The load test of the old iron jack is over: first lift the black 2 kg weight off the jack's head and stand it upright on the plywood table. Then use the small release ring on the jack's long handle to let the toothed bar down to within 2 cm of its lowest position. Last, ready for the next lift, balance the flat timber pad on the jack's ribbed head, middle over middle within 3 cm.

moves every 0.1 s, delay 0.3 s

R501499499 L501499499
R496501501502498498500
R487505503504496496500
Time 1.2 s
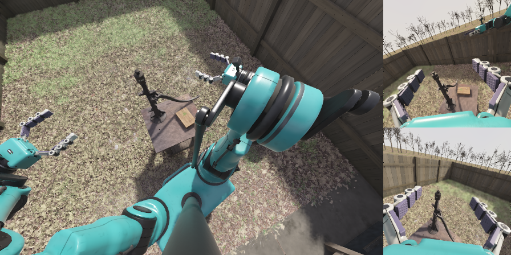C567 R513616375416507553553503585116e528546276 L392609301561507579578511438116e435549226

R474511508509491491500
R461518513513486486497
R450523516518481480500
R444525518522477477496 L500498499
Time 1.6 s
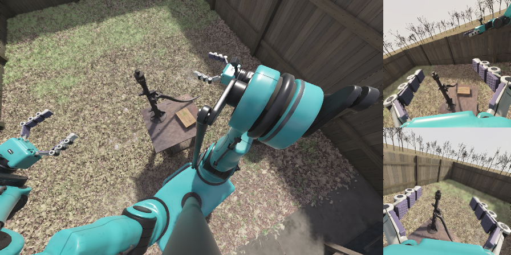C567 R509617376414508550550498587116e529546278 L392609301561507579578511438116e435549226

R443525518524474474500
R444524517525473473500
R447523515526473472500
R449522514526473472500 L501499498
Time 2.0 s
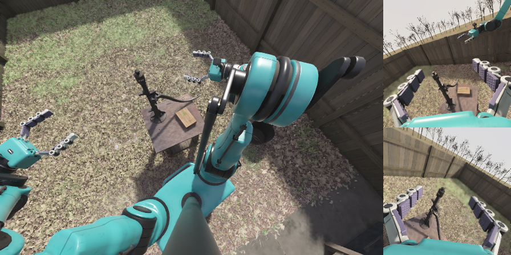C567 R495624381408518535530473592112e531547285 L392609301561507579578511438116e435549226

R451522514526473472500
R452521515526473473497
R453521515526473473500
R454521516526473473500
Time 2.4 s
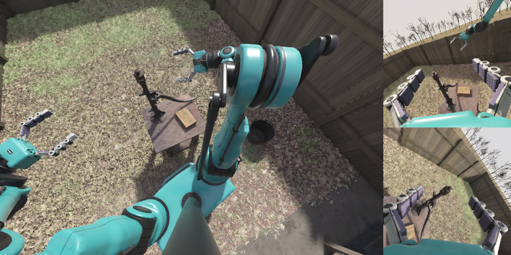C567 R478632386409539516491445583112e529549293 L392609300561507579578511438116e435549225

R454521515526473472500
R454520516527473472500 L501498498
R454520516527473473500
R454521517527473473500
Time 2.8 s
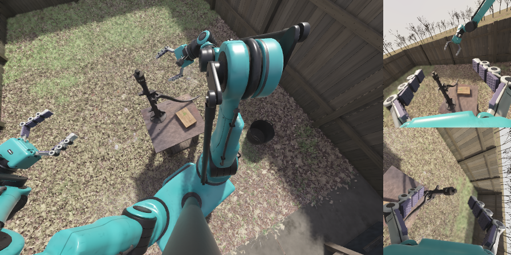C567 R461641392424565503446434552109e523550299 L392609300561507579578511438116e435549225

R454522518526473473497
R452523519526474473500
R451525521526474473497
R449528522526474473500
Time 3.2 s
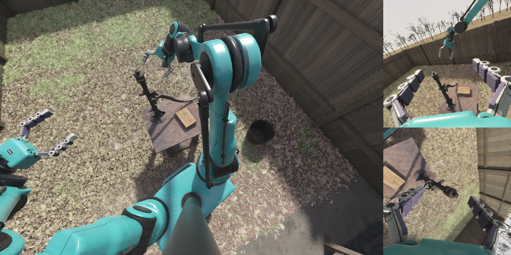C567 R448647397443582504420443518109e517552303 L392609300561507579578511438116e436549225

R449530523525475474500
R451532524524476476500
R460531521519481481500
R472527518515486486500
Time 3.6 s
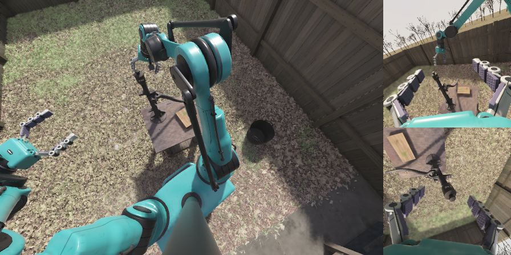C567 R430657405470594518406474475106e502559311 L392609300561507579578511438116e436549225

R485519512509491492500
hold
hold
R502500500501500500500
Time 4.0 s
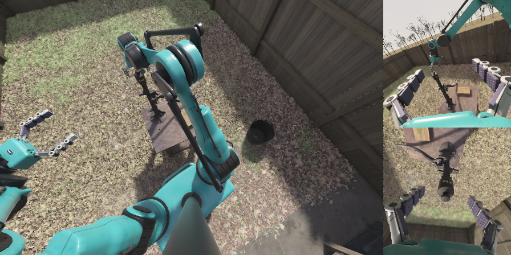C567 R420666411482594529410497457106e494565316 L392609300561507579578511438116e437549225

hold
hold
R499505503
R497513508
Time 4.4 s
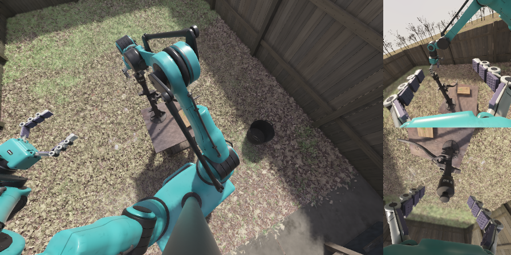C567 R418668412483593532411500454106e491567317 L392609300561507579578511438116e436549225

R495524513
R493533518
R491539521
R491540521
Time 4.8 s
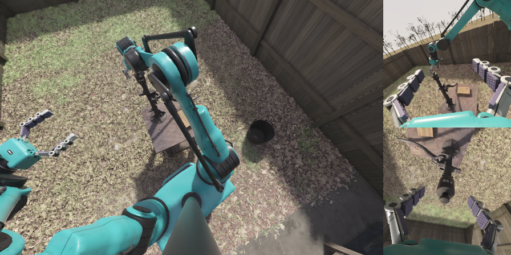C567 R417671414483593532411500454106e489570320 L392609300562507579578511438116e436549225

R492533517
R495525513
R497514507
hold
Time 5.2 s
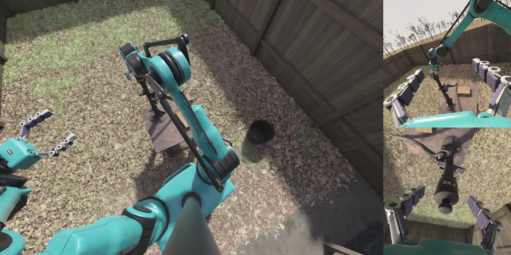C567 R414683420484593532411500454106e485577325 L392609300561507579578511438116e436549225

hold
R501499500500500500460
R501499500500500500460
R501499500500500500460
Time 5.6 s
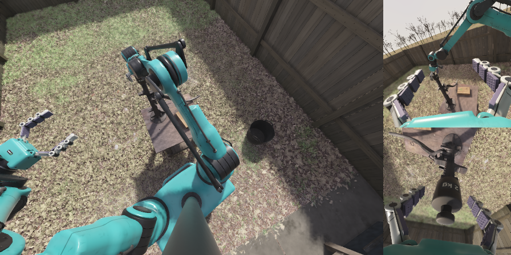C567 R413688423483593532411500454106e483583329 L392609300562507579578511438116e436549225

R501498499500500500460
R502498499500500500460
R502498499500500500460
R502498499500500500460
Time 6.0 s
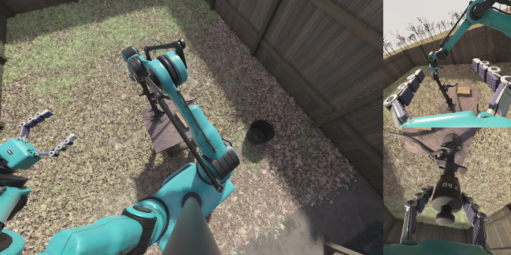C567 R413688423484593532411500454066e483583329 L392609300562507579578511438116e436549225

R502498499500500500490
R502498499500500500490
R502498499500500500490
hold
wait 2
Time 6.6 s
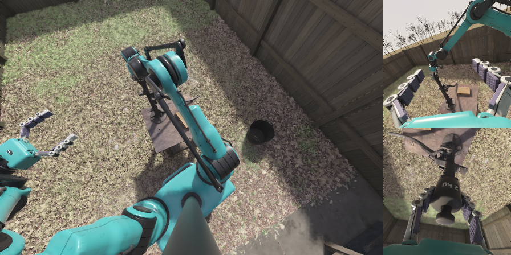C567 R413688422484593532411500454061e483583329 L392609300562507579578511438116e436549225

hold
R502493499
R502487499
R502482499
R502478499
R502479497
R502478496
R502483496
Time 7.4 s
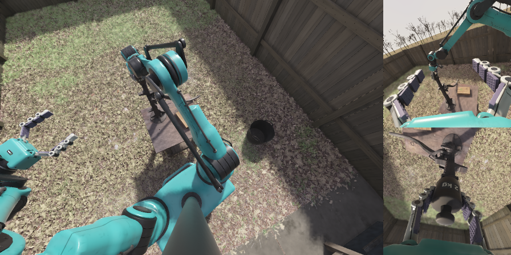C567 R414686422484594531411500454061e484582327 L393609299562507578578511438116e437549223

hold
hold
hold
hold
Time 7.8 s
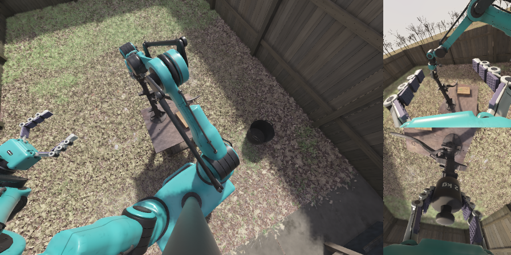C567 R413683422484594531411500454061e484580327 L393609299561507579578511438116e437549224

hold
R503490496
R504489496
R503490496
hold
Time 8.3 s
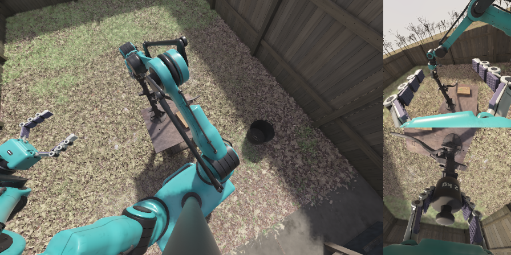C567 R413683422484594531411500454061e484580326 L393609299562507578578511438116e437549224

R502492497
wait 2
R498487495
R493481493
R487472487500499500500
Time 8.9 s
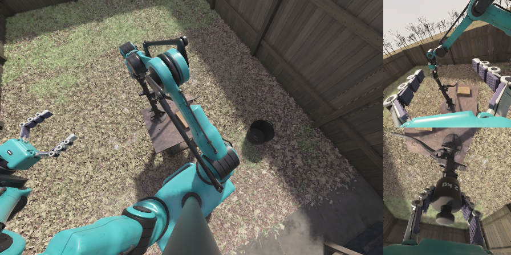C567 R414682422484594531411500454061e485579326 L393609299562507579578511438116e437549224

R485469479500498500500
R494483467501497500500
R507505456501497500500
R519525450500497500500
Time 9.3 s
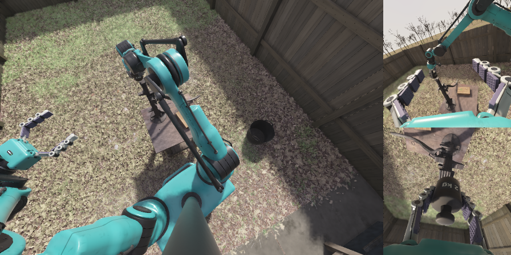C567 R410677419484594531411500454061e484578323 L393609299562507578578511438116e437549224

R525535449500497500500
R527540451499497500500
R527542453499497500500
R527543454499497500500
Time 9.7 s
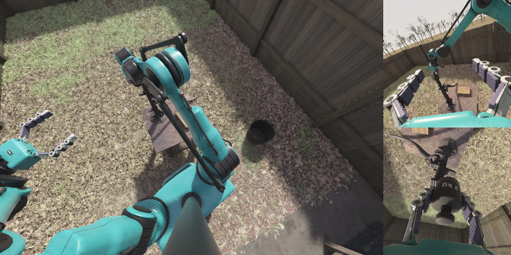C567 R413684406482593532413500451061e485573319 L393609300562507578578511438116e437549224

R527544456
R526544458500498500500
R524542463500498499500
R519535471
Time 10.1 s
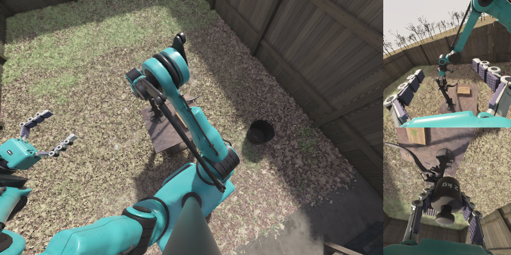C567 R421700391481593531415500448061e484573318 L393609300562507578578511438116e437549224

R514526480499498499500
R508513488499499500500
hold
hold
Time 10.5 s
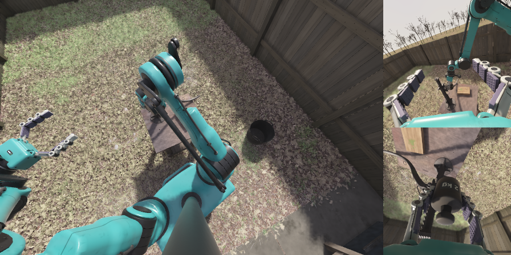C567 R426714383481593531415500447061e480578321 L392609300562507579578511438116e437549224

R503493497
hold
hold
R502493499 L502499498
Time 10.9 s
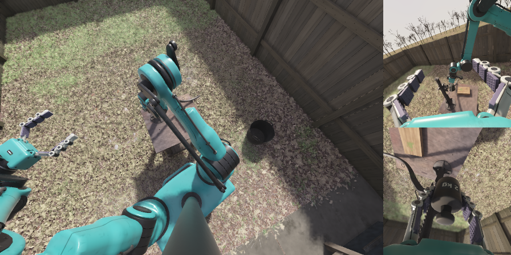C567 R427717381481593530416500446061e479581322 L393609300562507578578511438116e437549224

R502495499e501501499 L502501499e496504502
R502499498e501505499 L502505498e497508501
R502504498e501509499 L502509498e497512501
R502508498e501513499 L502513498e497516501
R502512498e501517499 L502517498e497520501
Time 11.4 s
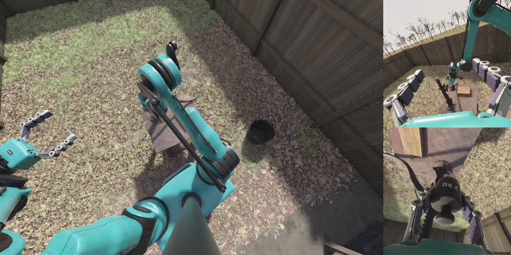C567 R427718381481593530416500446061e479581322 L392609300562507579578511438116e436549224

R502516498e501521499 L502522499e496525502
R502520498e501525499 L502526499e496528502
R502524498e500528500 L502530498e494530502
R502525498e499529501 L502531498e494530502
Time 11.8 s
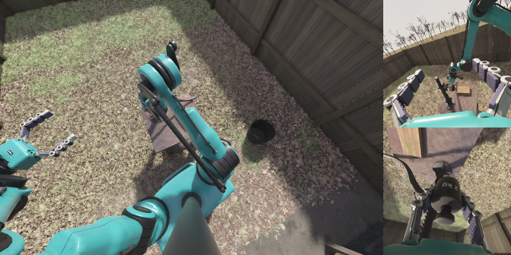C567 R427718381481593530416500446061e478581323 L392609300562507579578511438116e436549225

R502524498e500528500 L502530498e494529502
R502521498e500526500 L502527498e496528502
R502520498e501525499 L502525498e497528501
R502519498e501525499 L503525498e498528501
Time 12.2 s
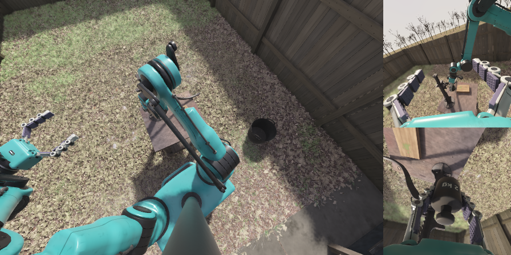C567 R427719381481593530416500446061e478583323 L392610300562507579578511438116e435550225

R502520498e501526499 L502526498e497529501
R502521498e501526499 L502527499e497530501
R502520498e502526498 L502526499e498529501
R502521498e501526499 L502526499e498529501
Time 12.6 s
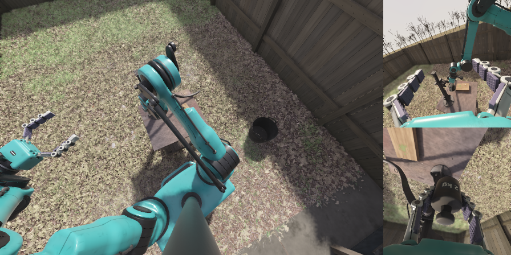C567 R427719381481593530416500446061e478583323 L392611300562507579578511438116e435550225

R502520498e501525498 L502525498e498529501
R502519498e502525498 L502525498e498529501
R502520498e501526498 L502526498e498530501
R502522498e501527499 L502528498e497531501
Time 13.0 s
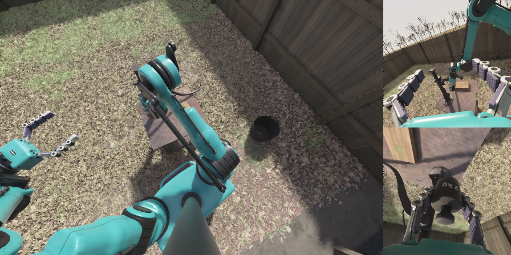C567 R428719381481593530416500446061e478583323 L392611300562507579578511438116e435550225

R502522498e501528499 L502528498e497530501
R501523499e501528499 L502529498e496530502
R501522499e501527499 L502527499e496529502
R501521498e501526499 L502526499e497529501
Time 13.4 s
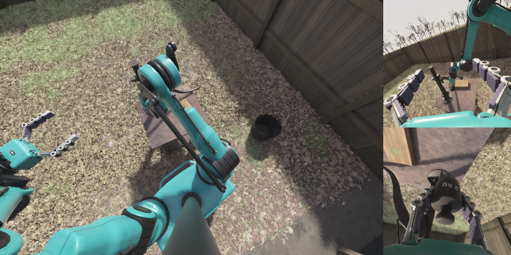C567 R428719381481593530416500446061e478583323 L392610300562507579578511438116e435550225

R502520498e502525498 L502525499e498529501
R502519498e502525498 L502525498e498529501
R502520498e502526498 L502527498e497530501
R502522498e501527499 L502528498e497530501
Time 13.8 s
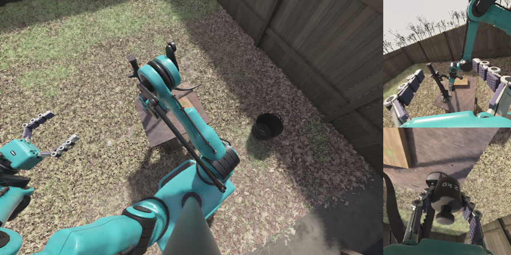C567 R427719381481593530416500446061e478583323 L392611300562507579578511438116e435550225

R502522498e501527499 L502527499e497530501
R502522498e501527499 L501527499e497530501
R502522498e501527499 L502527499e497530501
R502522498e501527499 L502528498e497530501
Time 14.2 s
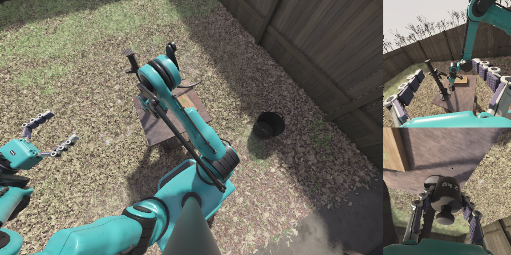C567 R427719381481593530416500446061e478583323 L392611300562507579578511438116e435550225

R501521499e501527499 L502527498e497530501
R501521499e502526498 L502527498e498530501
R501520499e502525498 L501526499e498529501
R502519498e501524499 L502525499e497528501
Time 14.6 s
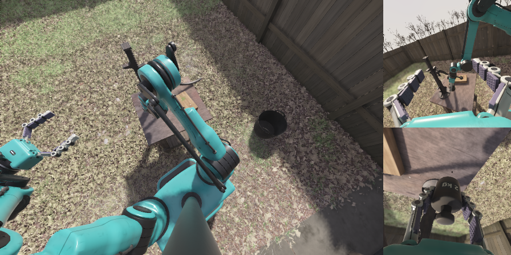C567 R427719381481593530416500446061e478583323 L392611300562507579578511438116e435550225

R502519498e501525499 L502525499e497528501
R502521498e501526499 L502527498e498529501
R502520498e501526499 L502526498e498529501
R501522499e501527499 L501527498e497530501
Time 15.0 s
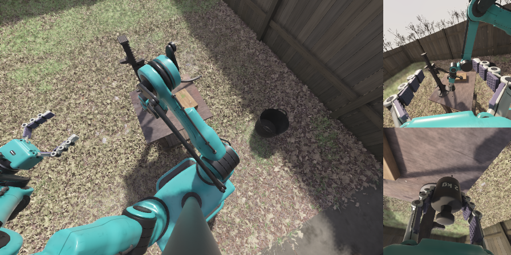C567 R427719381481593530416500446061e478582323 L392611300562507579578511438116e435549225

R501521499e501526499 L501526499e498530501
R501520498e502526498 L501526499e498529501
R502517498e503523497 L502523499e500529500
R502514498e504520496 L502520499e502527500
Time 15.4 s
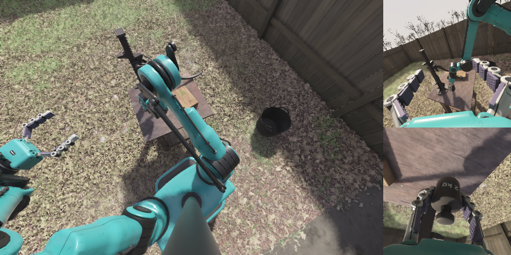C567 R427719381481593530416500446061e478583323 L392610300562507579578511438116e435550225

R502510498e503516497 L502515498e501522500
R502506499e502511498 L502511498e499516501
Re502506498 L501507499e498510501
hold
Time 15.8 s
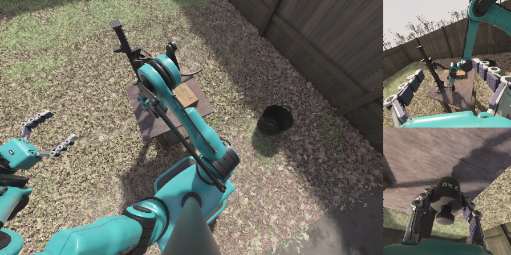C567 R427718381481593530416500446061e478581323 L392609300562507578578511438116e436549225

hold
L502499498
hold
hold
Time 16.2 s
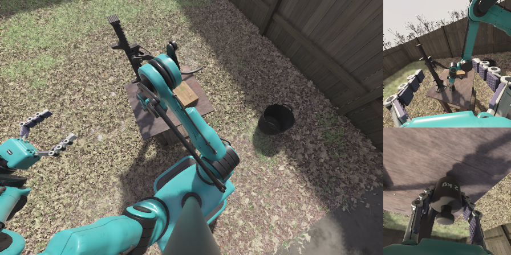C567 R427717381481593530416500446061e479581323 L392609300562507579578511438116e436549225

R501493498
R501494498
R501498498
R501503498
R502506499
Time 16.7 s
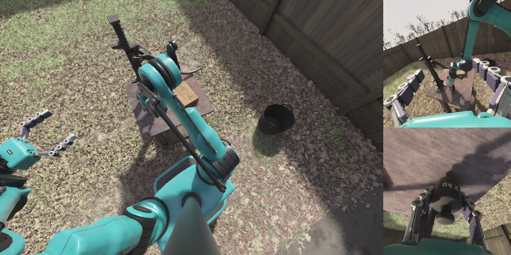C567 R427717381481593530416500446061e478581323 L392609300562507579578511438116e436549225

R501507499
R502506499
R502504498
R502501498
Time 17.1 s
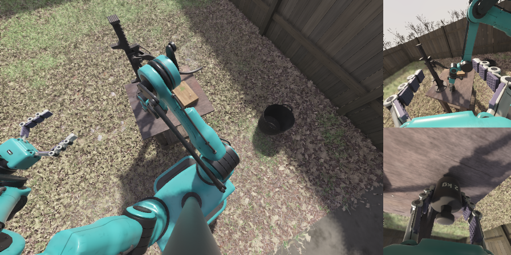C567 R427720381481593530416500446061e477583324 L392609300562507579578511438116e436549225

hold
hold
hold
R501493499500500500500
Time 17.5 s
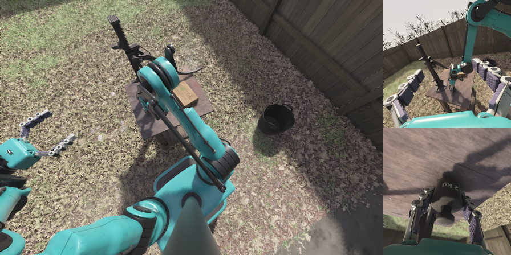C567 R427723381480593530416500446061e476585325 L392609300562507579578511438116e436549225

L501498500
hold
hold
R502492498
hold
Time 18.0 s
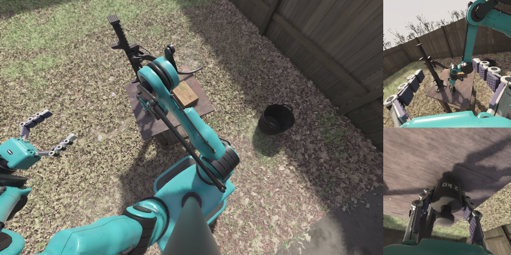C567 R427723381480593530416500446061e476585325 L392609300562507579578511438116e436549225

hold
hold
R501498499500500500533
hold
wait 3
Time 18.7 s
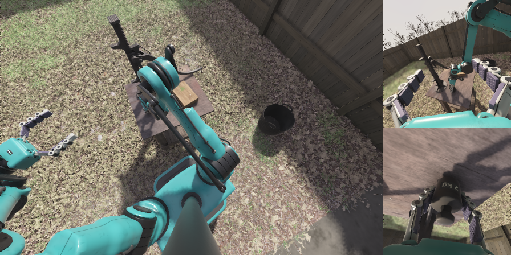C567 R427723381481593530416500446061e476585325 L392609300562507579578511438116e436549225

hold
hold
hold
hold
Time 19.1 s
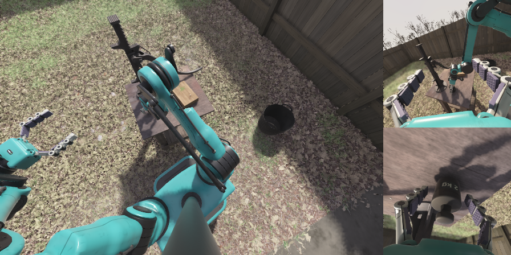C567 R427722381481593530416500446094e476585325 L392609300562507579578511438116e436549225

R500499500
R500499501
R500499502
hold
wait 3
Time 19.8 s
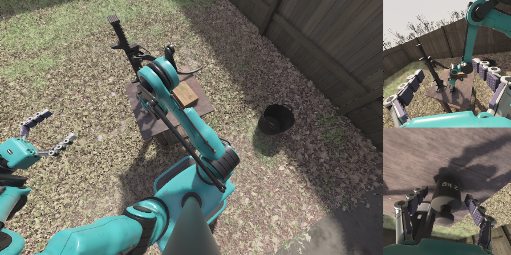C567 R427723382481593530416500446094e476585326 L392609300562507579578511438116e436549225

R501492498 L505502508501500503500
R502485496 L509505518502500508493
R504471494 L515511533504501515500
R505460493 L519515545506501522487
R507452492 L524520557507501530500
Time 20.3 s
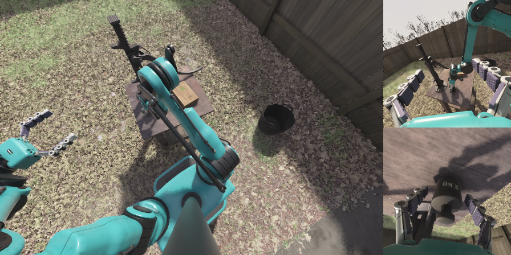C567 R427722382481593530416500446094e477584325 L393609301561508579578512438116e436549226

R509448492500500500492 L527523564509501537481
R520444494 L528524566510501541500
R532440497500500500485 L528523565511501544489
R545438502500501500500 L527522563511500545500
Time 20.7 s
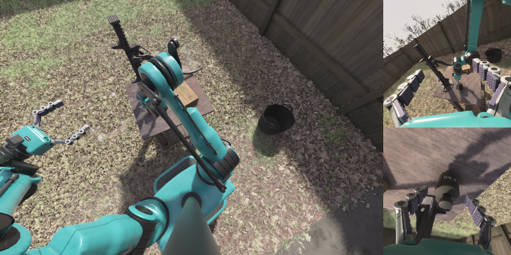C567 R428712380481593530416500446094e481576320 L397614313560515578573530438116e438549228

R553438508500501500494 L526521561511500545495
R558442516 L525520559511501545500
R561447524499501500493 L524520559511501545495
R561454534 L523520559512501545500
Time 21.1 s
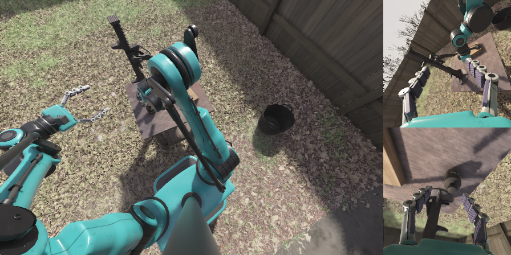C567 R438691379481594530416500446076e497559308 L407623337549533581545569444089e444548230

R560461544499501500493 L523520560512501544495
R557472554500502499500 L523520562512501544500
R552482563500502499493 L523521564511501544500
R546493570 L523521567511501544500
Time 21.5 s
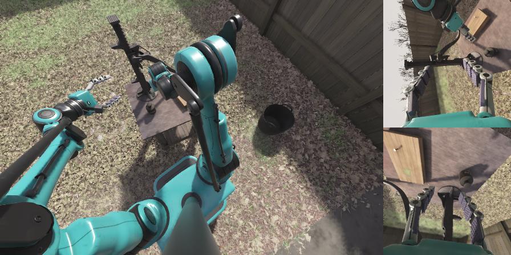C567 R454677385482594528415499447065e508553302 L413629354534542584511587452082e445548232

R539503574500501499493 L523522569511501543500
R532512576500501499500 L522520566510501539500
R526520576500502499496 L519519561509501533500
R519527575 L513514548507501524500
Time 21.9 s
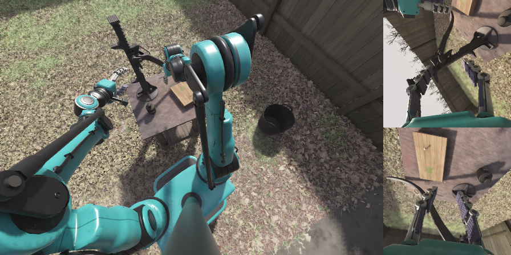C567 R472670407482594528415499448048e514556310 L421638377513542590462586465077e445551247

R514532574500502499500 L508510535505500516500
R508537573 L503505520503500509500
R505541570
R501543563
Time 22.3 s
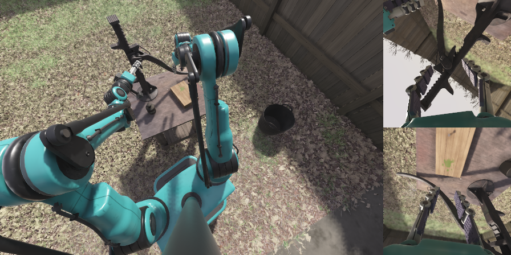C567 R480677431483595527414499449040e513567328 L426644395500536593434570473077e445558261

R499541554501501500500
R497535540
R496527527
R497516514
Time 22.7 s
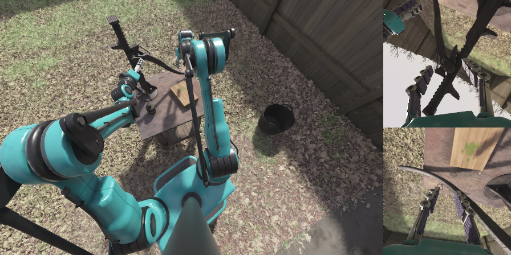C567 R482690453484595526413499450040e511587345 L427645399498534594430567474077e445559263

hold
R499501501
hold
hold
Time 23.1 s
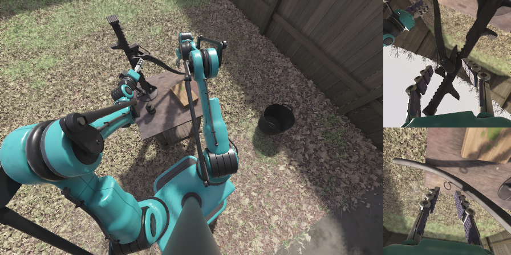C567 R481699462484595527413500451040e511596350 L427645399498534594430567474077e445559263

hold
hold
hold
R498497498 L500497498
hold
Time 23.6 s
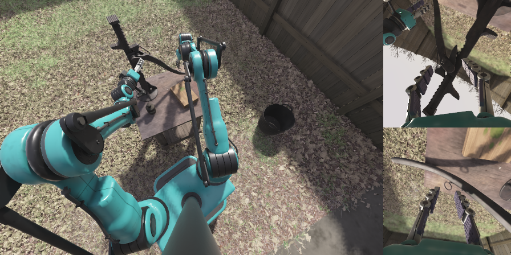C567 R481699462484595527413500451040e510596350 L427645399498534594431567474077e445559264

hold
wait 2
R499504501 L499500505
R498512503 L499503513
R496520505 L498506521
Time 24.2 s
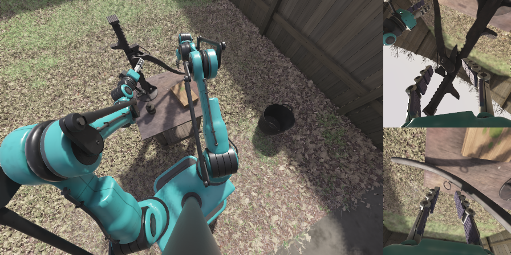C567 R480699462484595527413500451040e510596350 L427645399498534594431567474077e445559263

R495525507 L498508526
R495525507 L498508527
R496523506 L499508525
R496520504 L499507521
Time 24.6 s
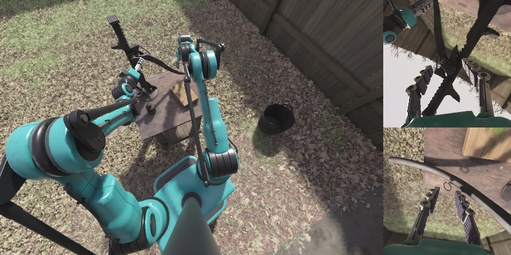C567 R480704463484595527413500451040e509601352 L427646404498534594430567474077e445562268

R497516503 L499505516
R498510501 L499502510
R499504500500500499500
hold
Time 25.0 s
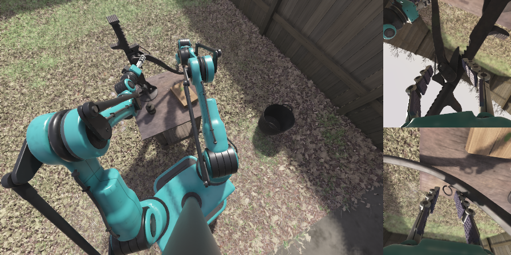C567 R479711465484595527413500451040e509607354 L426649411498534594431567474077e444565272

hold
R500498499500500500500
hold
R500498499500500500460
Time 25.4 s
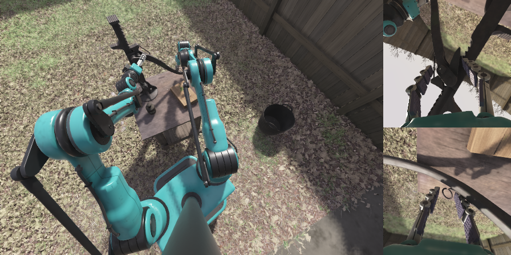C567 R478714466485595527413500451040e508610355 L426650414498534594431567474077e444567274

hold
hold
hold
hold
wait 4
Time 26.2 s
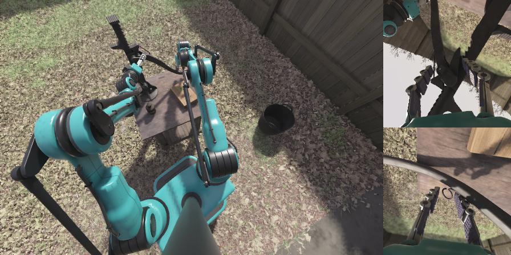C567 R478714466485595527413500451029e508610355 L426650414498534594431567474077e444567274

hold
R503501501
R506504502
R509507504
R511509505
R511509505
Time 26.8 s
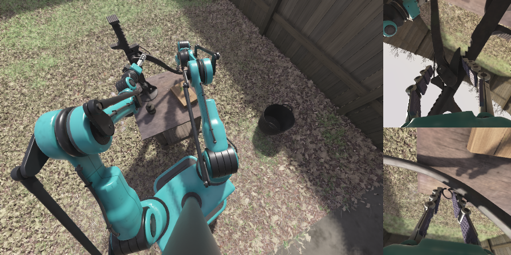C567 R478714466485595527413500451027e509611356 L426650414498534594431567474077e444567275

R509508504
R507505503
hold
hold
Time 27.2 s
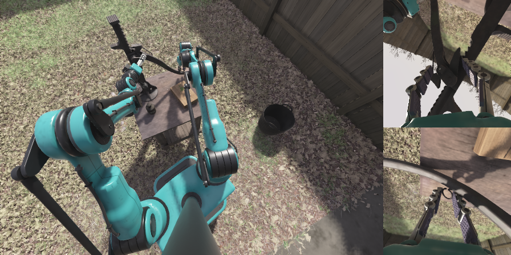C567 R481717468485595527413500451027e510614357 L426650414498534594431567474077e444567275

hold
hold
L500498499500500500470
hold
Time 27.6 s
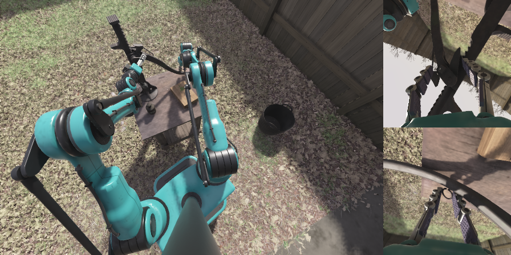C567 R482718468485595527413500451027e510615357 L426650414498534594431567474077e444567275

hold
hold
hold
L498500499
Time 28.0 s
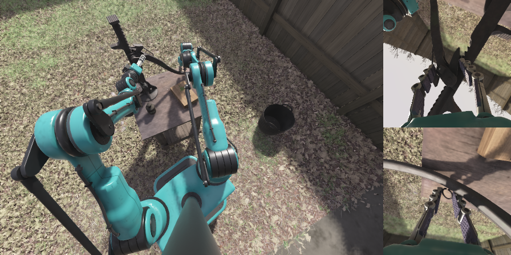C567 R482718468485595527413500451027e510615357 L426650414498535594430567474058e444567275

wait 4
L500498499500500500500
hold
hold
hold
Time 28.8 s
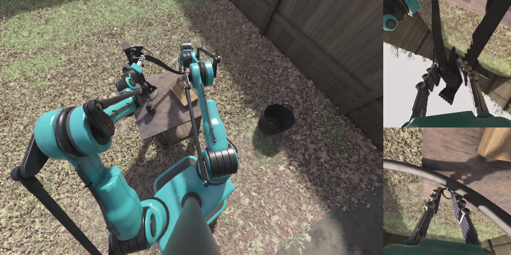C567 R482718468485595527413500451027e510615357 L426650414498534594431567474050e444567275

R498495498 L499499499500500500527
R495492496
R492489495
R492489494
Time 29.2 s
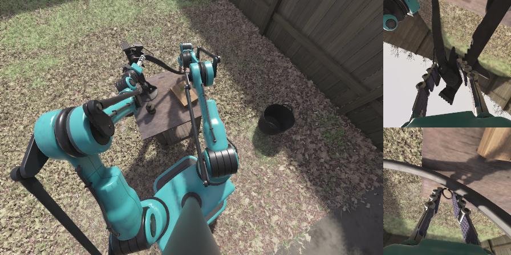C567 R482718468485595527413500451027e510615357 L427650414498534594431567474049e444567274

R492489495
R493490495500500500516
R495492496
hold
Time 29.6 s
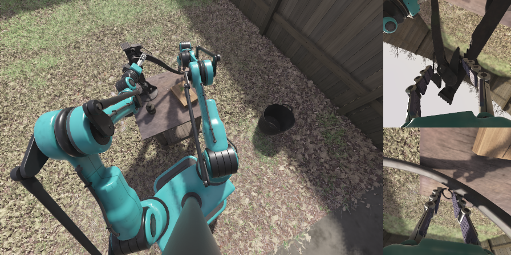C567 R480716467485595527413500451027e509612356 L427650414498534594431567474077e444567275

hold
hold
hold
hold
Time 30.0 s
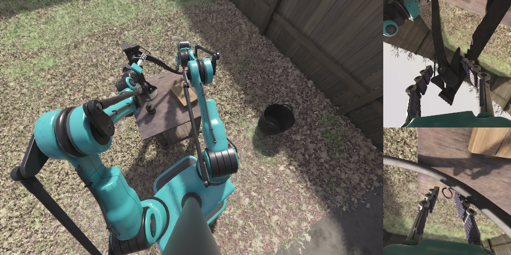C567 R478714466485595527413500451042e508610355 L427650414498534594431567474077e444567274

hold
R501489496 L499495489500500501500
R503480493 L500492479500500501496
R505466489500501501500 L503490465499502503500
R508458486499504502497 L509492457498506507485
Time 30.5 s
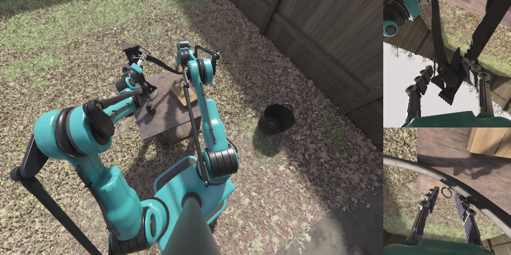C567 R478713466485595526413500451043e508610355 L427650413498534594431567474077e444567274

R514456478496513505500 L521507460495513515500
R520460471493523508494 L533525469492520524490
R526470465491532511500 L540538481489526530500
R528479463489537513500 L541543489488528533492
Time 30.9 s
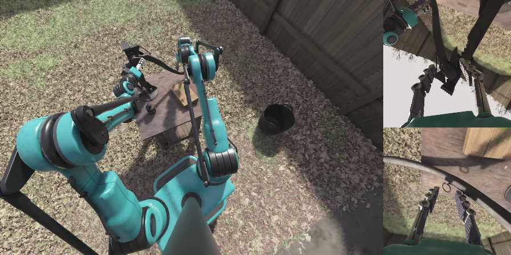C567 R480704463484595526412499453042e509602353 L428648404500535594427564476062e445563269

R529486462488539513500 L539543494487529534500
R528491462488540514495 L536542496487530534492
R528495463487540514500 L534542498487530534500
R528499463488540514500 L532542498487530534491
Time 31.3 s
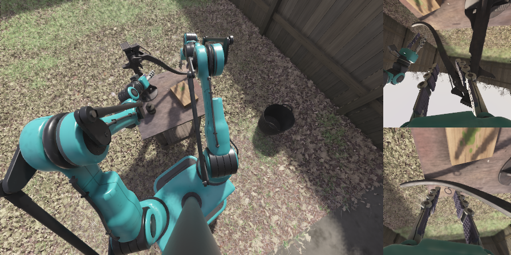C567 R488695453481596523402484486037e514588347 L440660398511547588406535493045e446562269

R529503463487540514500 L532542499487530534500
R529507463488539513500 L531543500487530534496
R528513465488536512500 L530545501487529534500
R524518469490532511500 L529548501487529534500
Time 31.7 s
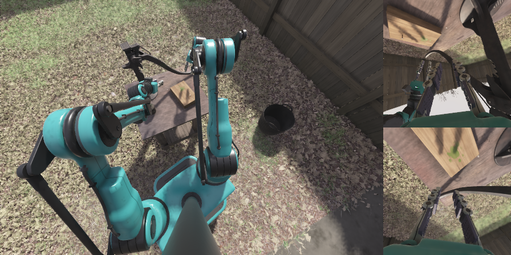C567 R498694440475595520412469537032e521579340 L452676397517566573404494527028e449568276

R517521477492526509500 L527550501488527532500
R511520485494519507500 L524549501490525529500
R505513492496511504500 L517542501492520523500
L511533500494514517500
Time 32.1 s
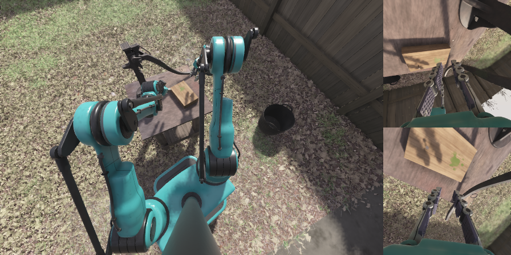C567 R506700430470593520437465569032e526577339 L461691398510580559425467558024e455575284

R501501498 L506520499496508510500
hold
hold
hold
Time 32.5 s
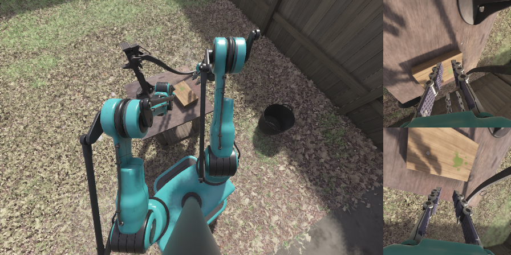C567 R507704428468593519445465576032e527578340 L466703398503586552445458572024e459582289

L500499499
hold
R500502498 L500502499
R499508498 L500509500
R499518498 L500519500
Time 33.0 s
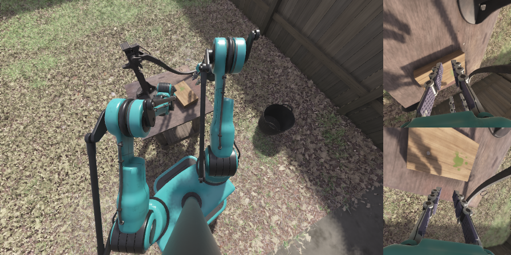C567 R507704428469593519445466576032e527579341 L466705398501586550447458574024e460584291

R498529498500501500500 L501529501
R498534497 L502534502500501500500
R497534495 L503534502
R495527494 L505527503
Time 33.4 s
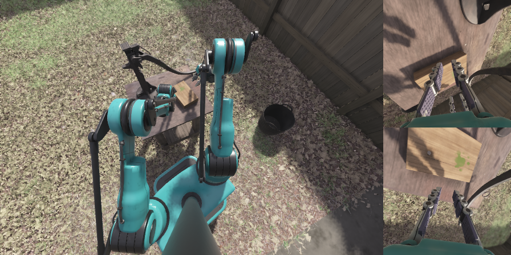C567 R507709428469593519445466576032e527582343 L466710399501586550447458574024e460588293

R493518493 L507518503
R491509492 L509509505
R490503491 L510503506
R489500491 L510500507
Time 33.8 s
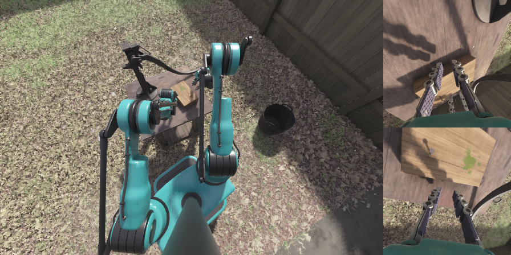C567 R505719426469593519446466577032e526588347 L468720400502586550448458574024e461595297

R489498491 L510499507
R491498493 L509498505
R492498494
R492498494499499501497
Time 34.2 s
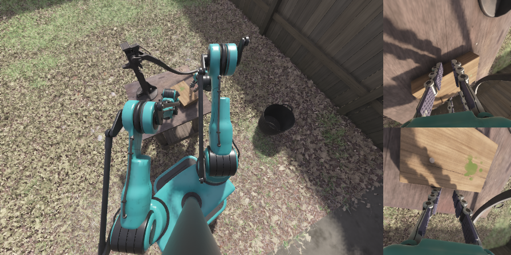C567 R503720424469593520446466577032e524588347 L471721402501587550448458574024e463598299

R493498495499499501508
L507499504502501498500
R493498495
hold
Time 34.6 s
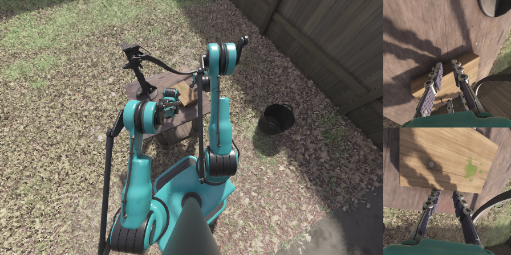C567 R502720424471593521446466577031e523588347 L471721402500587549448458574024e463598299

hold
R493490495 L507491504
R493481495 L507481504
R493467494 L507467503
R492455493 L507455501
R492444493 L506444502
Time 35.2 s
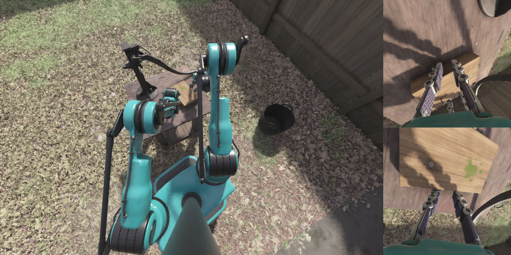C567 R502720424471593521446466577031e523587347 L471721402500587549448458574024e463598298

R491436494 L506436503
R489430495 L504430503
R488427494 L503427503
R487426494 L502426502
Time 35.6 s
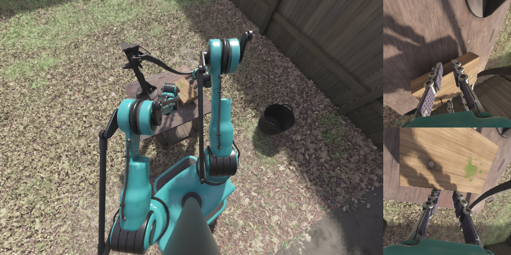C567 R502707424472594521446466577031e523576338 L470708402500587549448458575024e462587292

R486426494 L500425503
R484427495 L499425503
R482427495 L497426503
R480427495 L495426503
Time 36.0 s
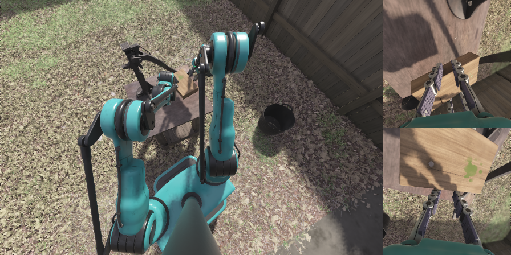C567 R501685424472594521446466577031e523565326 L469686402500588548448459575024e461574283

R478427495 L492427503
R475427495 L490427504
R473428495 L487428504
R469429495 L484429504
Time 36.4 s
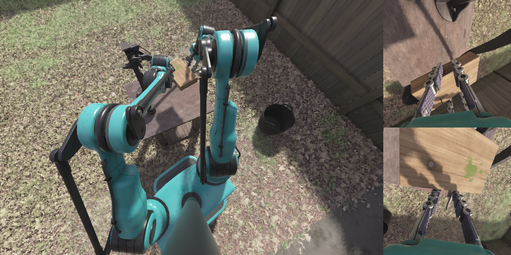C567 R498666425472594521446467577031e523559318 L466667402500588548448459575024e459568276

R466431496 L481431504
R462433496 L476433504
R457435496 L472435505
R451439497 L466439505
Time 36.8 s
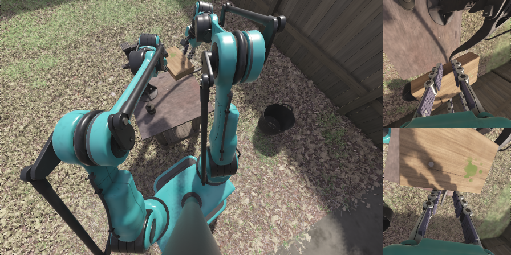C567 R493644425472594521446467577031e522555310 L461645403500588548448459575024e457562269

R446444497 L461444505
R440451497 L454451506
R434458498 L448459506
R429468498 L443469507
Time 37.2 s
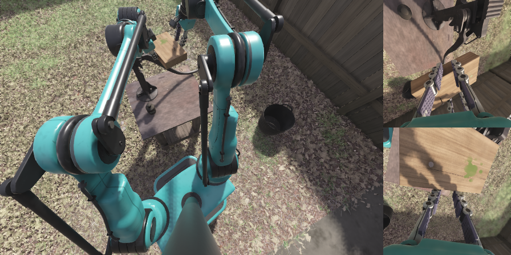C567 R482625426472594521446467577031e520554307 L450626404500588548448459575024e454560266

R425478499 L440479507
R424489499 L438489507
R424498499 L438498507
R428504498 L442505507
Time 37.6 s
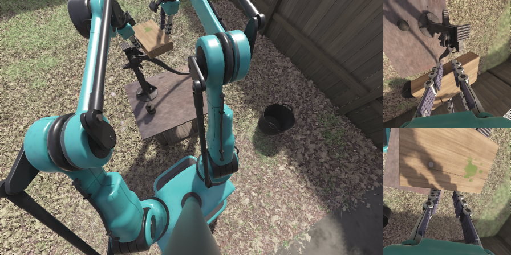C567 R465612428472594521446467577031e514556311 L433613406500587549448459575024e448562268

R435508497 L449508506
R447508496 L461509505
R460507495 L474507504
R473503494 L488503503
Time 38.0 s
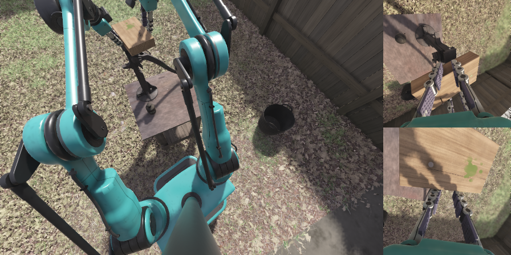C567 R444611430472594521446467577031e506563319 L412612407500587549448458575024e441567273

L497500502
hold
hold
hold
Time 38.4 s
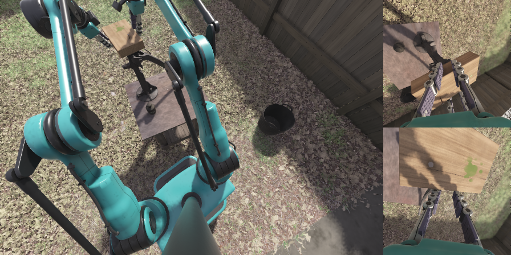C567 R431615430472594521446466577031e500568323 L399615408500587549448458574024e435571276

R493500493 L507500502
R493503493 L507504502
R494506493 L508507502
R494507493 L508508502
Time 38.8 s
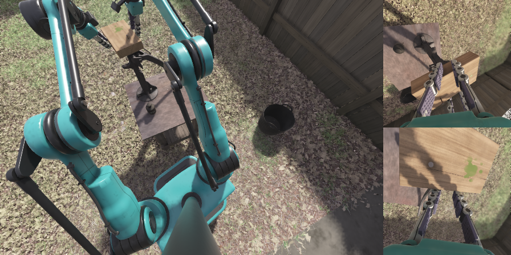C567 R430615430471593521446466577031e499568323 L399616408500587549448458574024e435571276

R494508493 L508508502
R494507493 L508508502
R493504493
hold
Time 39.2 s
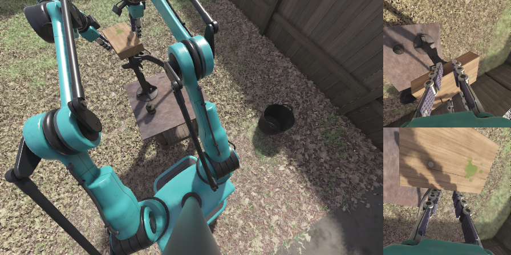C567 R430618430471593521446466577031e500567322 L399619408500587549448458574024e435570275

R493499493 L507499502
hold
hold
R496499496 L503499500
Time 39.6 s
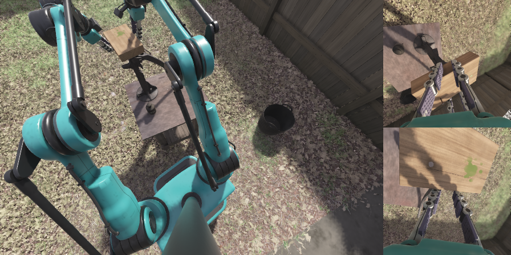C567 R430620431471593521446466577031e500567323 L399621409500587549448458574024e435570276

R500499499 L499499497
R505499502 L494499494
R511498506499499501510 L488499489501501499513
R521495509500500501510 L481495480
R529490508500500500540 L479489470500500499540
R537481499500500500533 L482480459500500499535
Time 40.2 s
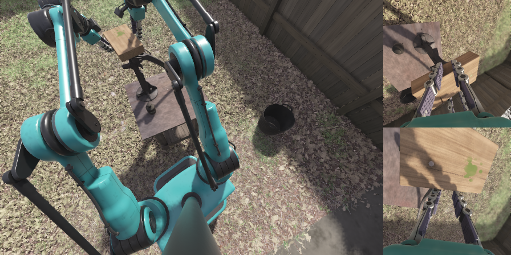C567 R430620431469593520446466577030e500567323 L398621408501587550448458574024e435570275

R542472489500500500540 L487473450500500500540
R543466482500500500540 L491469447500500500532
R540466480500500500540 L493469448500500500529
R533472483500500500533 L494474458
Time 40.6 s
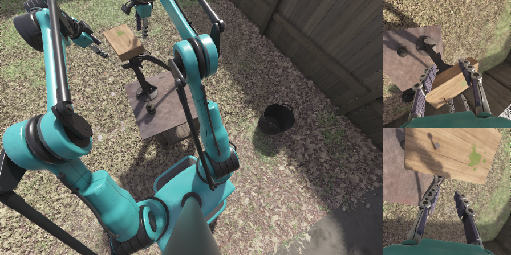C567 R440617433469593519446466577051e505565322 L392618399502586550448458574078e434563266

R524479488 L495481469
R514487493 L497488481
hold
hold
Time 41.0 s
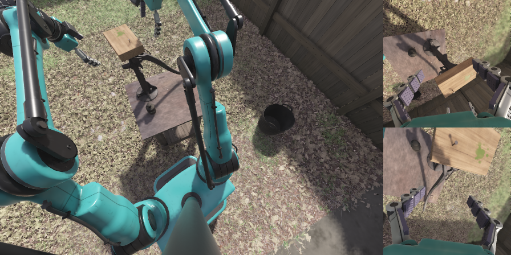C567 R451608429469593519446466577114e509560317 L390609385502586551448458574116e436557257

L500498498
hold
hold
hold
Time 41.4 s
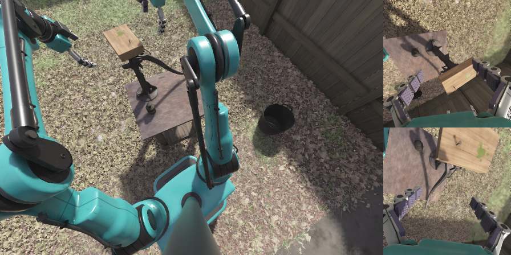C567 R455605427469593519446466577116e511558315 L389607381502586550448458574116e438555253

R500498498
R500499497
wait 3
R500498499
hold
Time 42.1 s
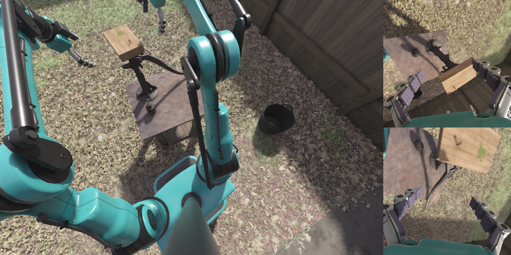C567 R455606427469593519446466577116e511558314 L389607381502586550448458574116e438555253

hold
hold
hold
hold
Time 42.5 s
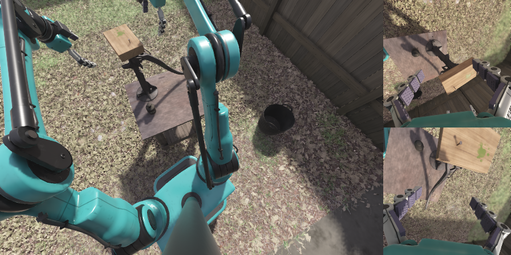C567 R455606427469593519446466577116e511558314 L389607381502586550448458574116e438555253

hold
hold
hold
hold
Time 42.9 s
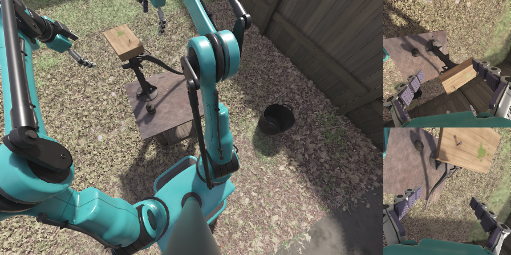C567 R455606427469593519446466577116e511558314 L389607381502586550448458574116e438555253

done
